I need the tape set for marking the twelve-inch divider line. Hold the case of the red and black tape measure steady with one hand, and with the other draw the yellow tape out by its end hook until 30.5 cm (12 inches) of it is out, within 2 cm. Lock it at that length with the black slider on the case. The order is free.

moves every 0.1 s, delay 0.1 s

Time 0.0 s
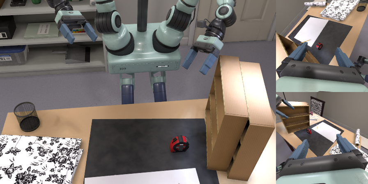C543 R452653476558535426435465433094e446608584 L551673459450561439452540578094e579611565

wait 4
Le505502501
hold
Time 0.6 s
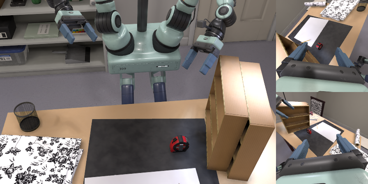C543 R452653476558535426435465433094e446608584 L551673459450561439452540578094e579611565

hold
Le507503501
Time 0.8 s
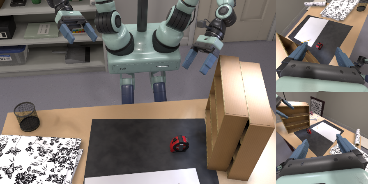C543 R452653476558535426435465433094e446608584 L551673459449561439453540579094e580611565

hold
Le509504501
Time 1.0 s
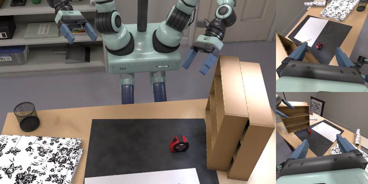C543 R452653476558535426435465433094e446608584 L551673459450561439452540578094e581612566

hold
R501502498500499500460 L497500500500499501493
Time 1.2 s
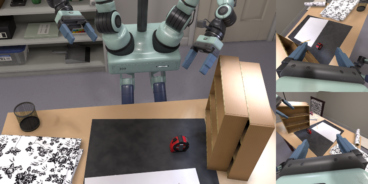C543 R452653476558535426435465433094e446608584 L551673459450561439453540578094e582612566

R504505496501498500460 L492501499501497502500e505502501
R509512490503495501460 L484504498501493504500
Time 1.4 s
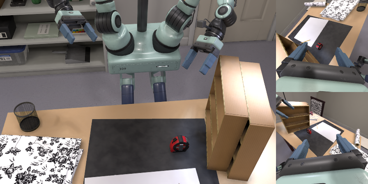C543 R452653476558535426435465433080e446608584 L551673459450561439452540578087e583613566

R515520483505492501467 L475507495502488507500
R521528477507490502500 L470511493503484510500
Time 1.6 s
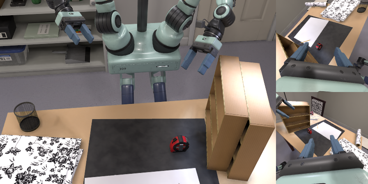C543 R453654475559536428436465431054e445608583 L549673459450560438450539577087e583613566

R524532473508488502500 L469515491504481512500
R523531474508488502500 L474517491504482511500
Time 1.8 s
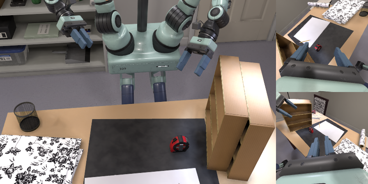C543 R456658472562539432440467427021e443608577 L545674458452559434442535574087e583613565

R519526479507490501500 L482516493503484509500
R516521483505492501500 L489515495502487507500
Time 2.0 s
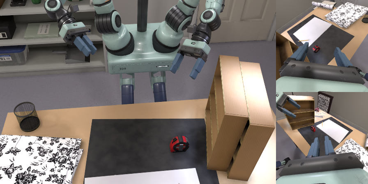C543 R460663468566542438446470422021e441608570 L540677456455557431433530568087e581612563

R513517487504494501500 L492513496502489506500
R512516488504494501500 L493513496502490505500
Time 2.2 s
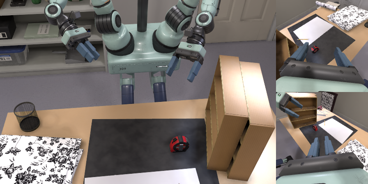C543 R462667465569545443450472418021e439608564 L538679455458556428427526563087e580612562

R512516487504494501500 L494513495502491506500
R512517486504494500500 L495515495502490506500
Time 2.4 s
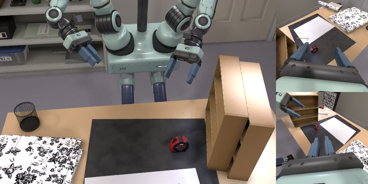C543 R464669463570546446453473416021e438608560 L537681454460555427423523559087e578612560

R513517485504493501500 L496516494502489506500e477495488
R513518485505493501500 L497516493502488506500
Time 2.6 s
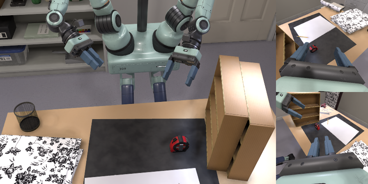C543 R466672461572548449456475414021e437609556 L536683454462555426419520556087e576611558

R516522481506491501500 L498520491502486508500
R520528477507490501500 L499524488503483510500
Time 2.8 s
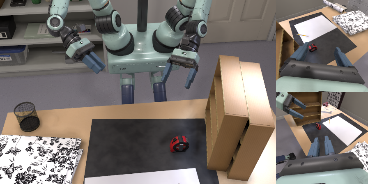C543 R468674459573549453459477412021e436610551 L535686453465555424416516551087e572610556

R523532474508488502500 L500529487503480511500
R525535472509487502500 L500532486504478512500
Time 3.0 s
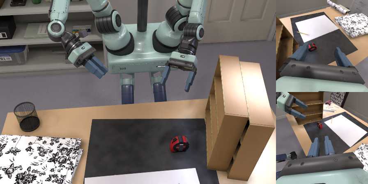C543 R470677456575551457463479410021e435612545 L535688452467554423412513546087e566609553

R525535471509486502500 L501534486504478512500e435508471
R526535472509486502500 L501535486503478513500e434513470
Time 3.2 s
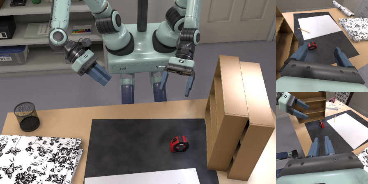C543 R475683451577554467470484406021e435615536 L535694449474554420406505534087e557609549

R525535472508487502500 L501537486503478513500e432520470
R526535473508487502500 L502538484503478513500e433526469
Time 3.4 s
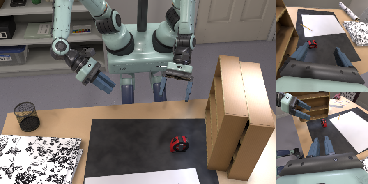C543 R479689447579556475478488403021e435620527 L535700447480554418403498523087e547611544

R527535474508488502500 L504542481504479512500e436533467
R529535476507489501500 L507545477504479512500e441540465
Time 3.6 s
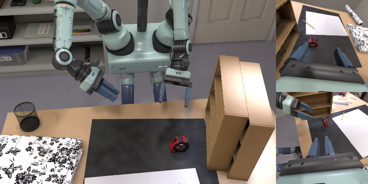C543 R483694443580558484485493401021e436625519 L535705445485554417401490511087e536614539

R530533481505492501500 L511547474503483510500e451545463
R530529487504495501500 L513544472502487507500e462547463
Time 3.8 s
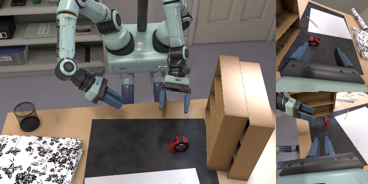C543 R487699439580559491492497400021e438631511 L536712441491555417401484500087e527620533

R525522492502497501500 L513535476501493504500e474540469
R519515496 L511525481e484531477
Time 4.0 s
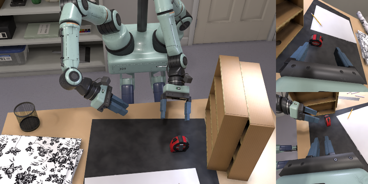C543 R492705436580560496495499400021e440636506 L538719437496556417403479491087e520627527

R511509498 L507515489e492519486
Le496510493
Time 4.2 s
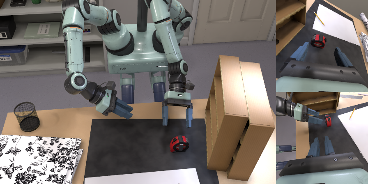C543 R495707436580560497497500400021e442638503 L540723434497556417403478489087e517633523

hold
hold
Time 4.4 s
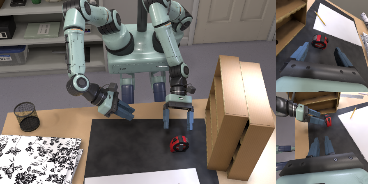C543 R497708435580560497497500400021e442638503 L541725432497556417403477488087e517635522

hold
hold
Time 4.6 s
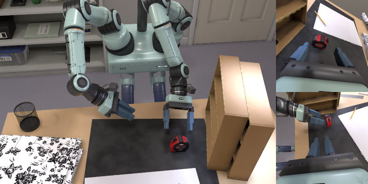C543 R497708435580560497497500400021e442638503 L541726432497556417403478488087e516635521

R500500500 L501503495
L502506489
L503511479
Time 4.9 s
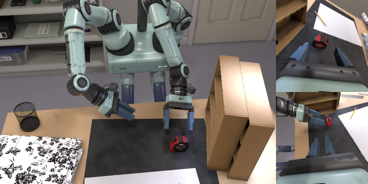C543 R497708435580560497497500400021e442638503 L541726432497556417403478488087e516635521

L503515471
L502519466500499500500
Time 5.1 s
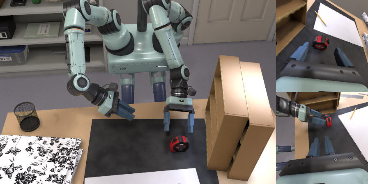C543 R497708435580560497497500400021e442638503 L541727430497556417403478488087e517637519

L499520465500499500493
L488516471
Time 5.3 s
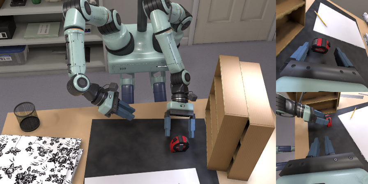C543 R497708435580560497497500400021e442638503 L542730425497556417403478488087e518641516

L478510480e486520495
L474505489e480515502
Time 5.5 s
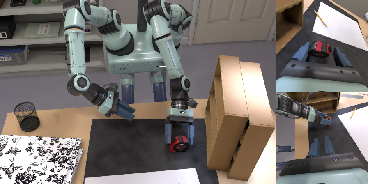C543 R497708435580560497497500400021e442638503 L542732420498556417403478488080e518645513

L478501494500500502500e482510504
L487498496499500508500
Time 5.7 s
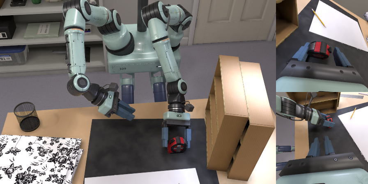C543 R497708435580560497497500400021e443638503 L537734417498556417403478488080e516647513

L496495498499500515500
L503494498498500521500
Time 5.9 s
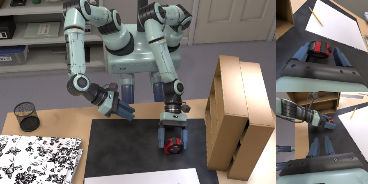C543 R497708435580560497497500400021e443638503 L535734416497556417403477488080e514649513

L507493497497500525500
L508493496497500526500
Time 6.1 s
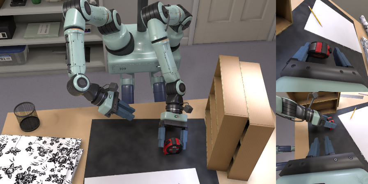C543 R497708435580560497497500400021e442638503 L535733416491554416407466488080e518647512

L508493496497500525500
L506494497498501518500
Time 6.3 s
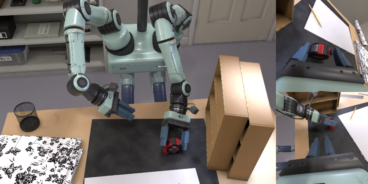C543 R497708435580560497497500400021e442638503 L536732415484551415412453488080e525646510

hold
hold
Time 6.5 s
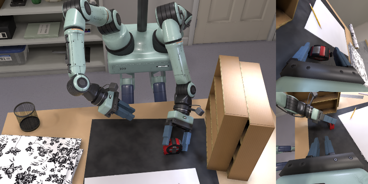C543 R497708435580560497497500400021e442638503 L537731415478547415419443489080e531645508

L500499500500500502500
hold
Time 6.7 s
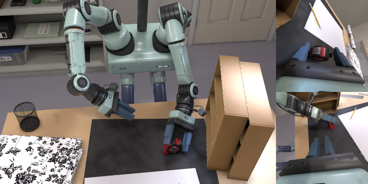C543 R497708435580560497497500400021e442638503 L537731415476546415420440490080e533645508

hold
L500500500500500500496
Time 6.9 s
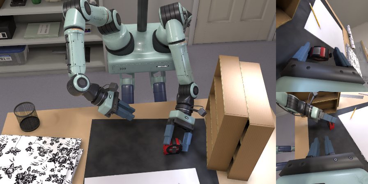C543 R497708435580560497497500400021e442638503 L537731415476546414421440490080e533645508

hold
L500500500500500500496
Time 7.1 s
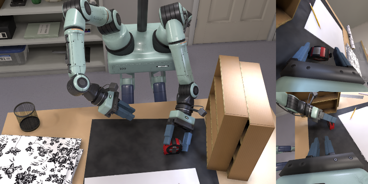C543 R497708435580560497497500400021e443638503 L537731415476546414421439490080e533645508

L500500500500500500496
L500500500500500500496
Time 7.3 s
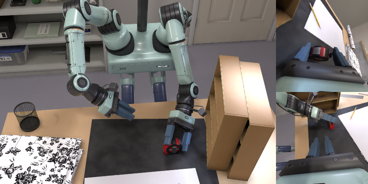C543 R497708435580560497497500400021e442638503 L537731415476546414421440490074e533645508

L500500500500500500496
L500500500500500500496
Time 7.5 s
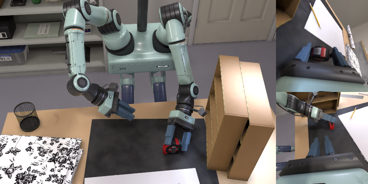C543 R497708435580560497497500400021e442638503 L537731415476546414421440490070e533645508

hold
L500500500500500500496
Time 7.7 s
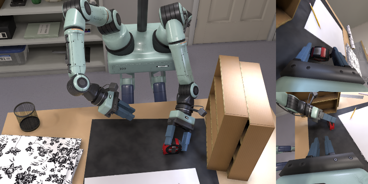C543 R497708435580560497497500400021e442638503 L537731415476546414421439490069e533645508

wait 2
L499494502
L498486505
L495472511500501500500e500476516
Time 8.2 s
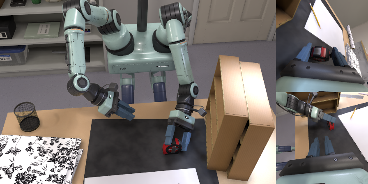C543 R497708435580560497497500400021e442638503 L537730415476546415421440490069e533645508

L492461519500503500500e502465524
R504501502 L489453527500504500500
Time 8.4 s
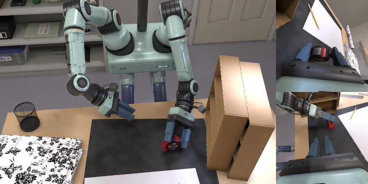C543 R497709435580560497497500400021e442638503 L537726416476546415421440490069e533642510

R510502504500499500500 L487450533500504500500
R520504509500498500500 L485451537500505500500
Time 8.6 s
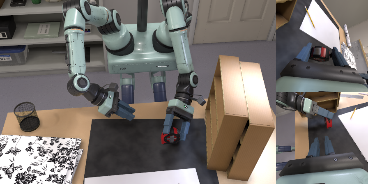C543 R497709436580560497497500400021e443638503 L535719421474546415421440492069e533636514

R529505512500497500500 L484452538500505500500
R534506515500496500500 L485455537500505500500
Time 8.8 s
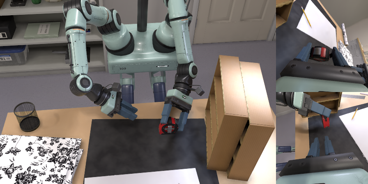C543 R500709437580560498498500400021e443638503 L532711426472546416420440494069e535628520

R533506514500496500500 L486460533500505500500
R527506512 L489469526
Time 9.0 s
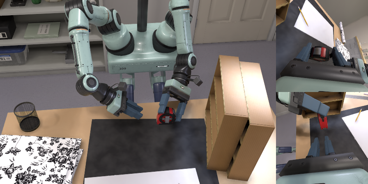C543 R506710439580560500500500400021e445638503 L530704432470546417420440496069e538621527

R519504508 L492478519
R512502505
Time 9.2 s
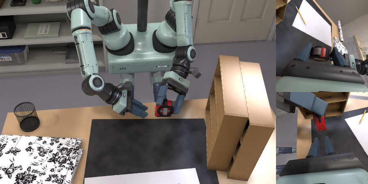C543 R510711441580560501502500400021e446637503 L528699436468546417420440497069e541617533

R506501502 L497494505500501501500
hold
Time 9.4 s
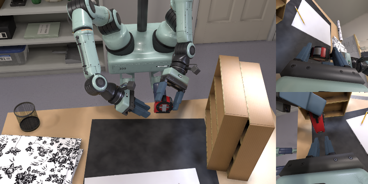C543 R512711442580560502502500400021e447637502 L527697438468546417420440498069e542615537

hold
hold
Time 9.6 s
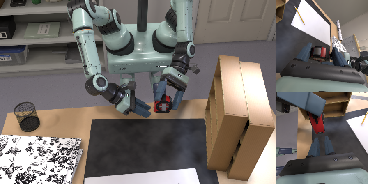C543 R512711442580560502502500400021e447637502 L527697438467546418420440498069e543615537

L500499500
R500500500
R505501500
R510502500
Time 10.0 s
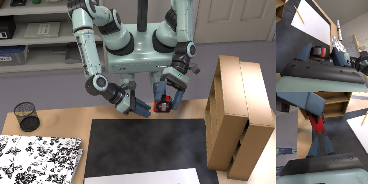C543 R512712442580560502502500400021e447637502 L527697438467546418420440498069e543615537

R513501500499499499500
R513499500
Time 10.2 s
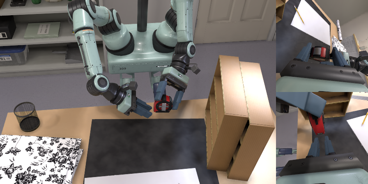C543 R514712442580560502502500400021e447637502 L527697438467546418420440498069e543615537

hold
R505498500500500500500
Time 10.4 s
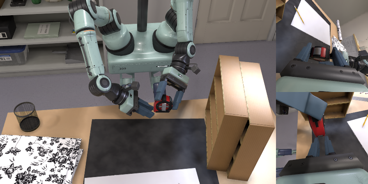C543 R516712442580560502503499400021e448638502 L527697438467546418420440498069e543615537

hold
R501500500500500500496
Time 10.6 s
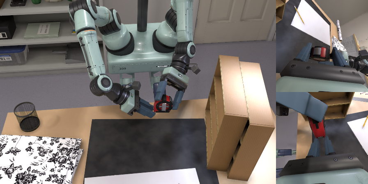C543 R516712442580560502503499400021e449638502 L527697438467546418420440498069e543614537

R501500500500500500500
R501500501500500500496
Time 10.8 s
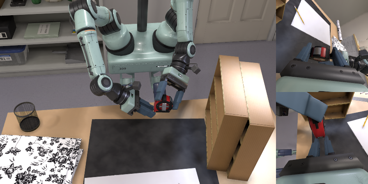C543 R516711442580560502502499400018e449637502 L527697438467546417420440498069e543614537

R501500501500500500496
R500500500500500500496
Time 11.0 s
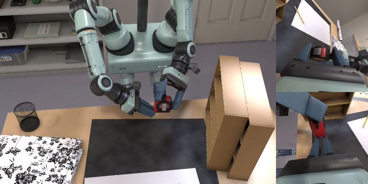C543 R516712442580560502502499400015e449638502 L527697438467546417420440498069e543614537

hold
R500499500500500500496
hold
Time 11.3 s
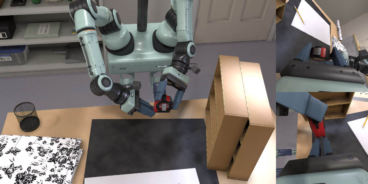C543 R516712442580560502503499400014e449637502 L527697438467546418420440498069e543614537

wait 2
R497500500500500497500
R492500500500500494500
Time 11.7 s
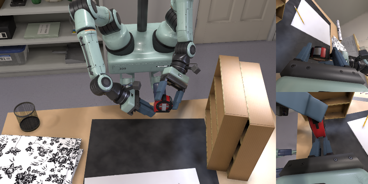C543 R516711442580560502502499400014e449637502 L527697438467546418420440498069e543614537

R483500500
R474500500
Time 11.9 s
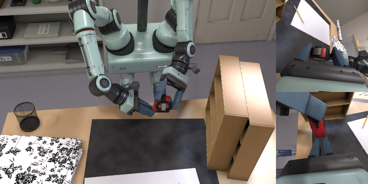C543 R515711442582558502502499400014e448638502 L527697438467546418421439498069e543614537

R465499500
R456499500
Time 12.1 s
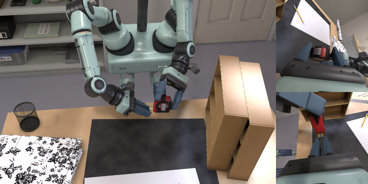C543 R511711442583556502502499400014e446638502 L527697438467546418421439498069e543615537

R446499500
R437498500
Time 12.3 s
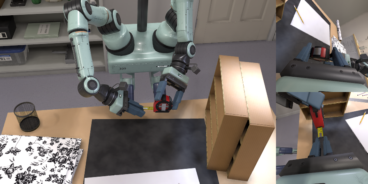C543 R505711442583556502503499400014e443638502 L527697438467546418421439498069e543615537

R432498500
R430498500
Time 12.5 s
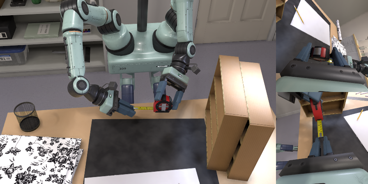C543 R495711442583556502503499400014e440639503 L527697438467546417421439498069e543615537

R430499500
R429499500
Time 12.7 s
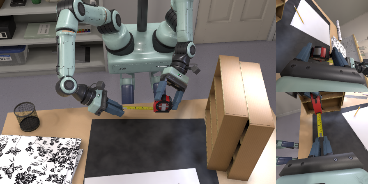C543 R484711441583556502503499400014e437639504 L527697438467546417421439498069e543615537

R429499500
R429499501
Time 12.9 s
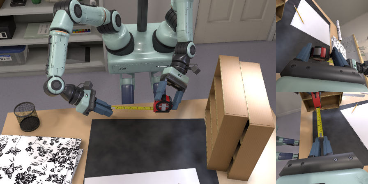C543 R473711441583556502503499400014e433641505 L527697438467546417421439498069e544615537

R431498501
R434499501
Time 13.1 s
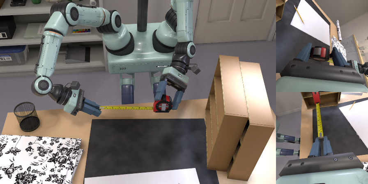C543 R462711441583556502503499400014e430643505 L527697438467546417421439498069e544615537

R442499501
R451499500
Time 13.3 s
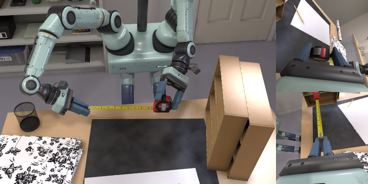C543 R452710441583556502503499400014e427646505 L527697438467546418421439498069e544615537

R464499500
R474500500
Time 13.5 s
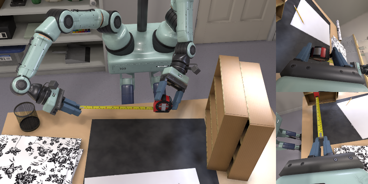C543 R445710441583556502503499400014e424650504 L527697438466546418421439498069e544615537

R485500500
hold
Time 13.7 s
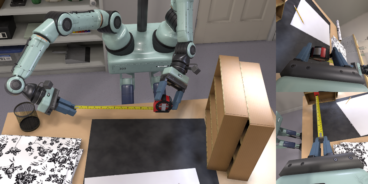C543 R441710441583556502503499400014e422652504 L527697438466546418421439498069e544615537

hold
hold
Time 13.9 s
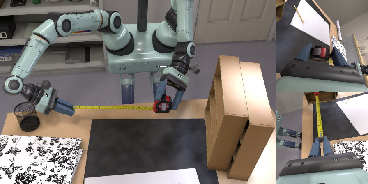C543 R440710441583556502503499400014e422653504 L527697438466546418421439498069e544615537

hold
R499503500500500501500 L501507500500500500500
R498507500500500503500 L501516500500500502500
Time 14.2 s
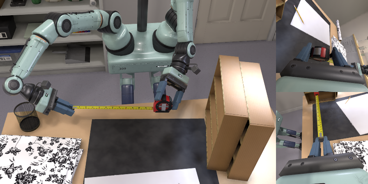C543 R440710441583556502503499400014e422653504 L527697438466546418421439498069e544615537

R498513500500500505500 L501531500500500504500e482517476
R498519500500500508500 L501544500500500507500e479526466
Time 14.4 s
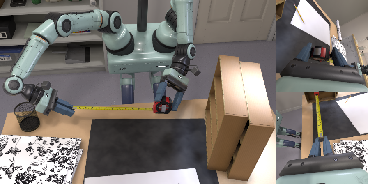C543 R440711441582557502503499400014e422653504 L527699438466545418422437498069e543615536

R498524500500500509500 L501554500500500508500
R499526500500500510500 L502559500500499509500
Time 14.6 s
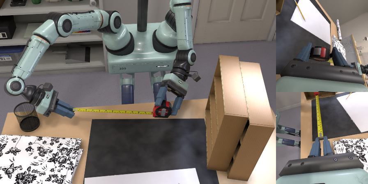C543 R439714441579561502503499400014e422653503 L527706438463543418425434499069e540619531

R499525501501500510500 L502558500501499509500
R500523500500500510500 L502554500501499508500
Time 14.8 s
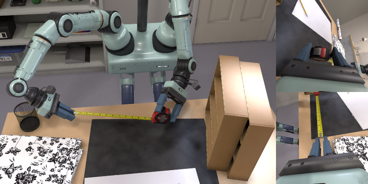C543 R439719441576565502503500400014e423653503 L527715438461541418429430499069e538625523

R500518500500500508500 L502543500501499506500
R500513500500500506500 L502531501500499504500e494527479
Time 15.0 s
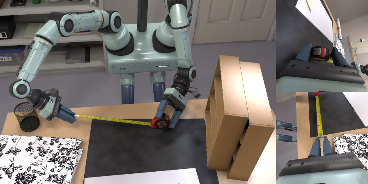C543 R439722441572569502503500400014e424652503 L527724438459539418433426499069e537632517

L502518501
L501509501
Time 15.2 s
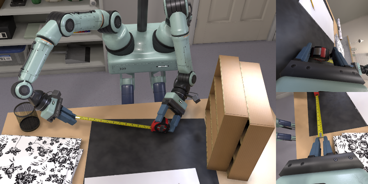C543 R439724441570571502503500400014e425652502 L527728438458537417435424499069e536637512

hold
hold
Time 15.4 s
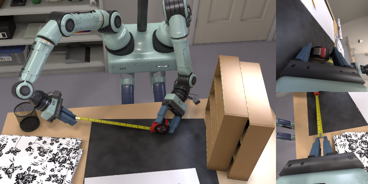C543 R439725441570572502503500400014e425652502 L527730438458537417435424499069e536639511

hold
L500505500500500498490
L500509500500500496500
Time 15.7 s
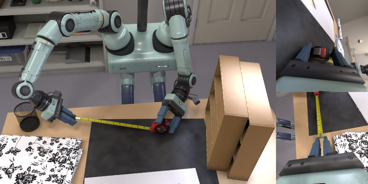C543 R439725441570572502503500400014e425652502 L527730438458537417436424499069e536639511

L498512500500500492500
L497513500501500488500
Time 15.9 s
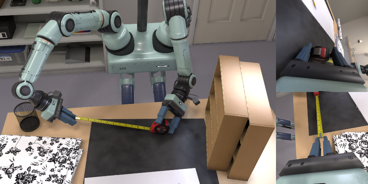C543 R439725441569572502502500400014e425652502 L527730438457537417436423499069e536640510

L496514500501500485500
R500500499 L495514500501500484500
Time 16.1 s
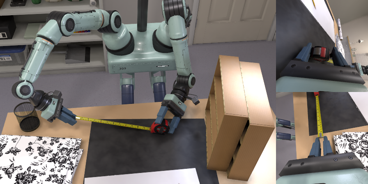C543 R439725441569572502502500400014e425652502 L527730438459537417434425499069e535639511

L496513501501501486500
hold
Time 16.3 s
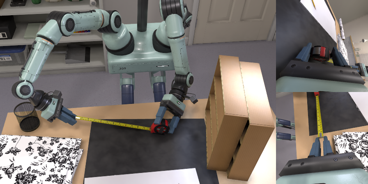C543 R439725441570572502502500400014e425652502 L527730438462540417429429498069e532639512

hold
hold
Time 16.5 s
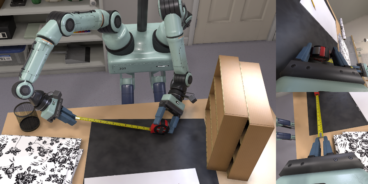C543 R439725441569572502502500400014e425652502 L526731438463540416428430498069e532639512

hold
L498506501501501495500
R502498499500500499521 L499501500500500498500
L499500500
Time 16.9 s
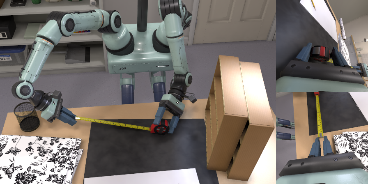C543 R439725441569572502502500400014e425652502 L526731438463540416428430498069e532639512

hold
hold
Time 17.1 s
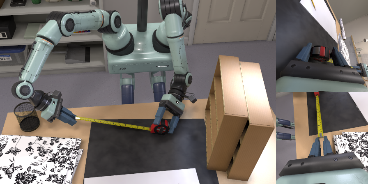C543 R439725441569572502502500400014e425652502 L526730438463540416429430498069e532638512

R501500500
hold
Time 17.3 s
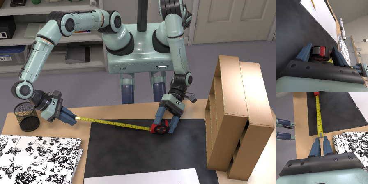C543 R439725441570572502502500400026e425652502 L526730438463540416428430498069e532638512

R499501500500500500500
hold
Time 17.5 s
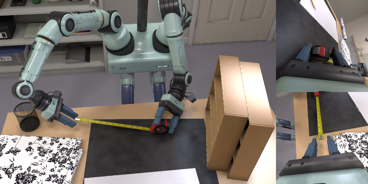C543 R439725441570572502502500400035e425651502 L526731437464541416427432498069e531638513

L500499500
R496498501 L503494497500499501500e499497503
R491495501500500501500 L506488492500497500500
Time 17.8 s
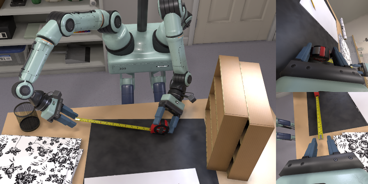C543 R439725441570572502502500400035e425652502 L526731438463541416427432498069e531638513

R486486505500500505500 L513483483500493498500
R484478509500500509500 L519483474500490496500
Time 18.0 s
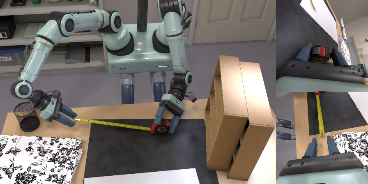C543 R438724441570572502503500400035e425652502 L527729437464541416427432498069e531637513

R486472512500500512500 L524487468501487495500
R490472512500500513500 L526493466501486494500
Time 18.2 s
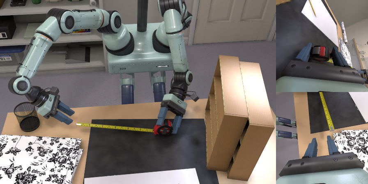C543 R435720442566575502503500400035e425649504 L530726432470542414426433493069e531636515

R493478511500500511500 L526500465501485493500
R496484508 L525506467501486492500e477520493
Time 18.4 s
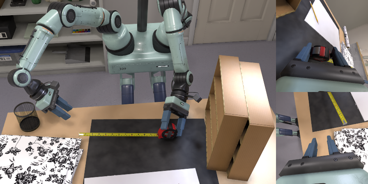C543 R434716444560580501502500400035e426644506 L534725427478543413424436487069e531636515

R497491505500500504500 L520513473501489490500e464529493
L514517480502493489500e457535495
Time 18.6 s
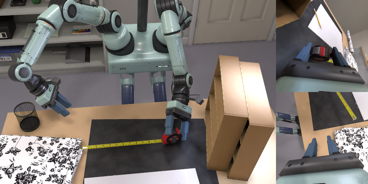C543 R433714445558582501502500400035e428640509 L538726423485545412423438482069e528638514

L508516487502496489500e460532498
L504512492502498491500e469526500
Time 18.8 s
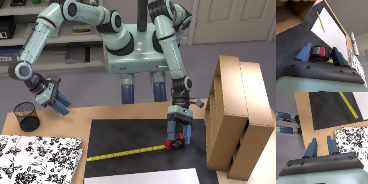C543 R433713446557582501502500400035e428639509 L540728419492546412421443478069e522643512

L501507496
L500504499500500497500
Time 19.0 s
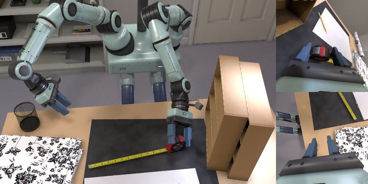C543 R433713446556583501502500400035e428639509 L541731418496548412418448476069e517648512

hold
hold
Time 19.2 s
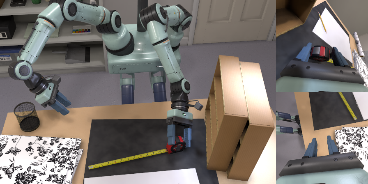C543 R433713446556583501502500400035e428639509 L541731417496547412418448476069e515649512

hold
L501503500501500497512
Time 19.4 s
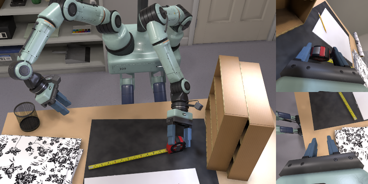C543 R433713446556583501502500400035e428639509 L541731417496547412418448476069e515649512

hold
L500501500501500498500
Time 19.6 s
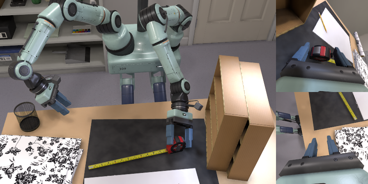C543 R433713446556583501502500400035e428639509 L541732417496548412417449476081e515650512

hold
hold
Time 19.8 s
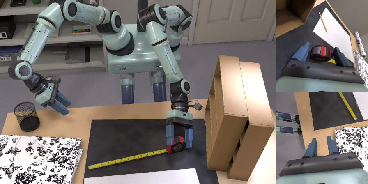C543 R433713446556583501502500400035e428639509 L541732417497548412417450476081e514650512

L500499505
L499497511e492497506
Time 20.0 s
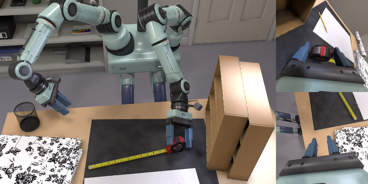C543 R433713446556583501502500400035e428639509 L541732417497548412417450475081e514650512

L497493521e483495513
L495489530e477492520
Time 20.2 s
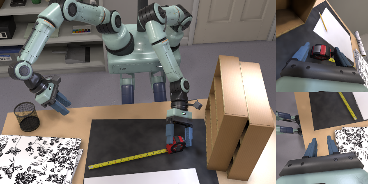C543 R433713446556583501502500400035e428639509 L541731419497548413417450475081e514649513

L492482534e478484526
L490474533e483476530
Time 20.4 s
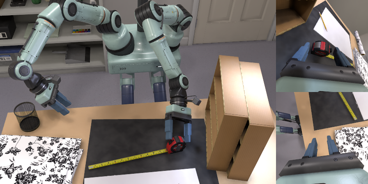C543 R433713446556583501502500400035e428639509 L540730424497548413417450476081e510648515

L489469527
L489469521
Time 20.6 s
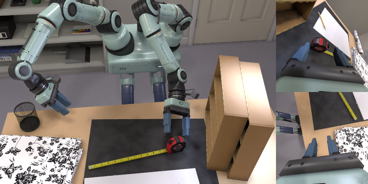C543 R433713446556583501502500400035e428639509 L539725429497548412417450476081e507645520

L491475514
L493481509
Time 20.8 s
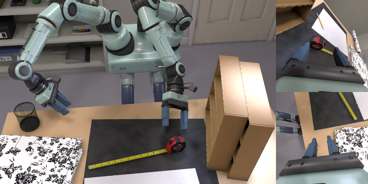C543 R433713446556583501502500400035e428639509 L537720432497548412417450476081e506640524

hold
hold
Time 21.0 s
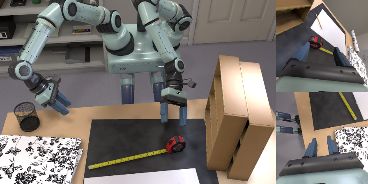C543 R433713446556583501502500400035e428639509 L536718433497548412417450475081e506637527

hold
hold
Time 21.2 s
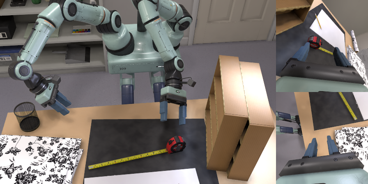C543 R433713446556583501502500400035e428639509 L535717434497548413417450476081e506636528

hold
hold
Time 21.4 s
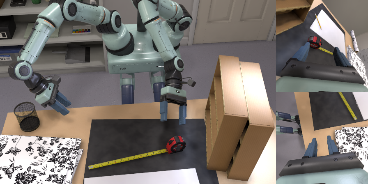C543 R433713446556583501502500400035e428639509 L535717434497548413417450475081e506636529

hold
hold
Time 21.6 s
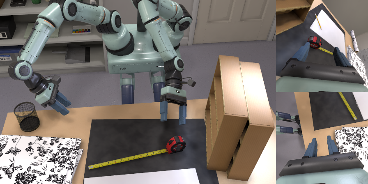C543 R433713446556583501502500400035e428639509 L535717434497548413417450475081e506636529

hold
hold
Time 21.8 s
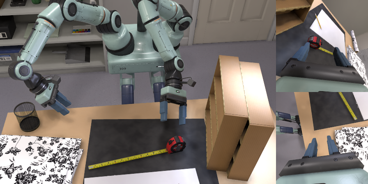C543 R433713446556583501502500400035e428639509 L535717434497548413417450475081e506636529

done
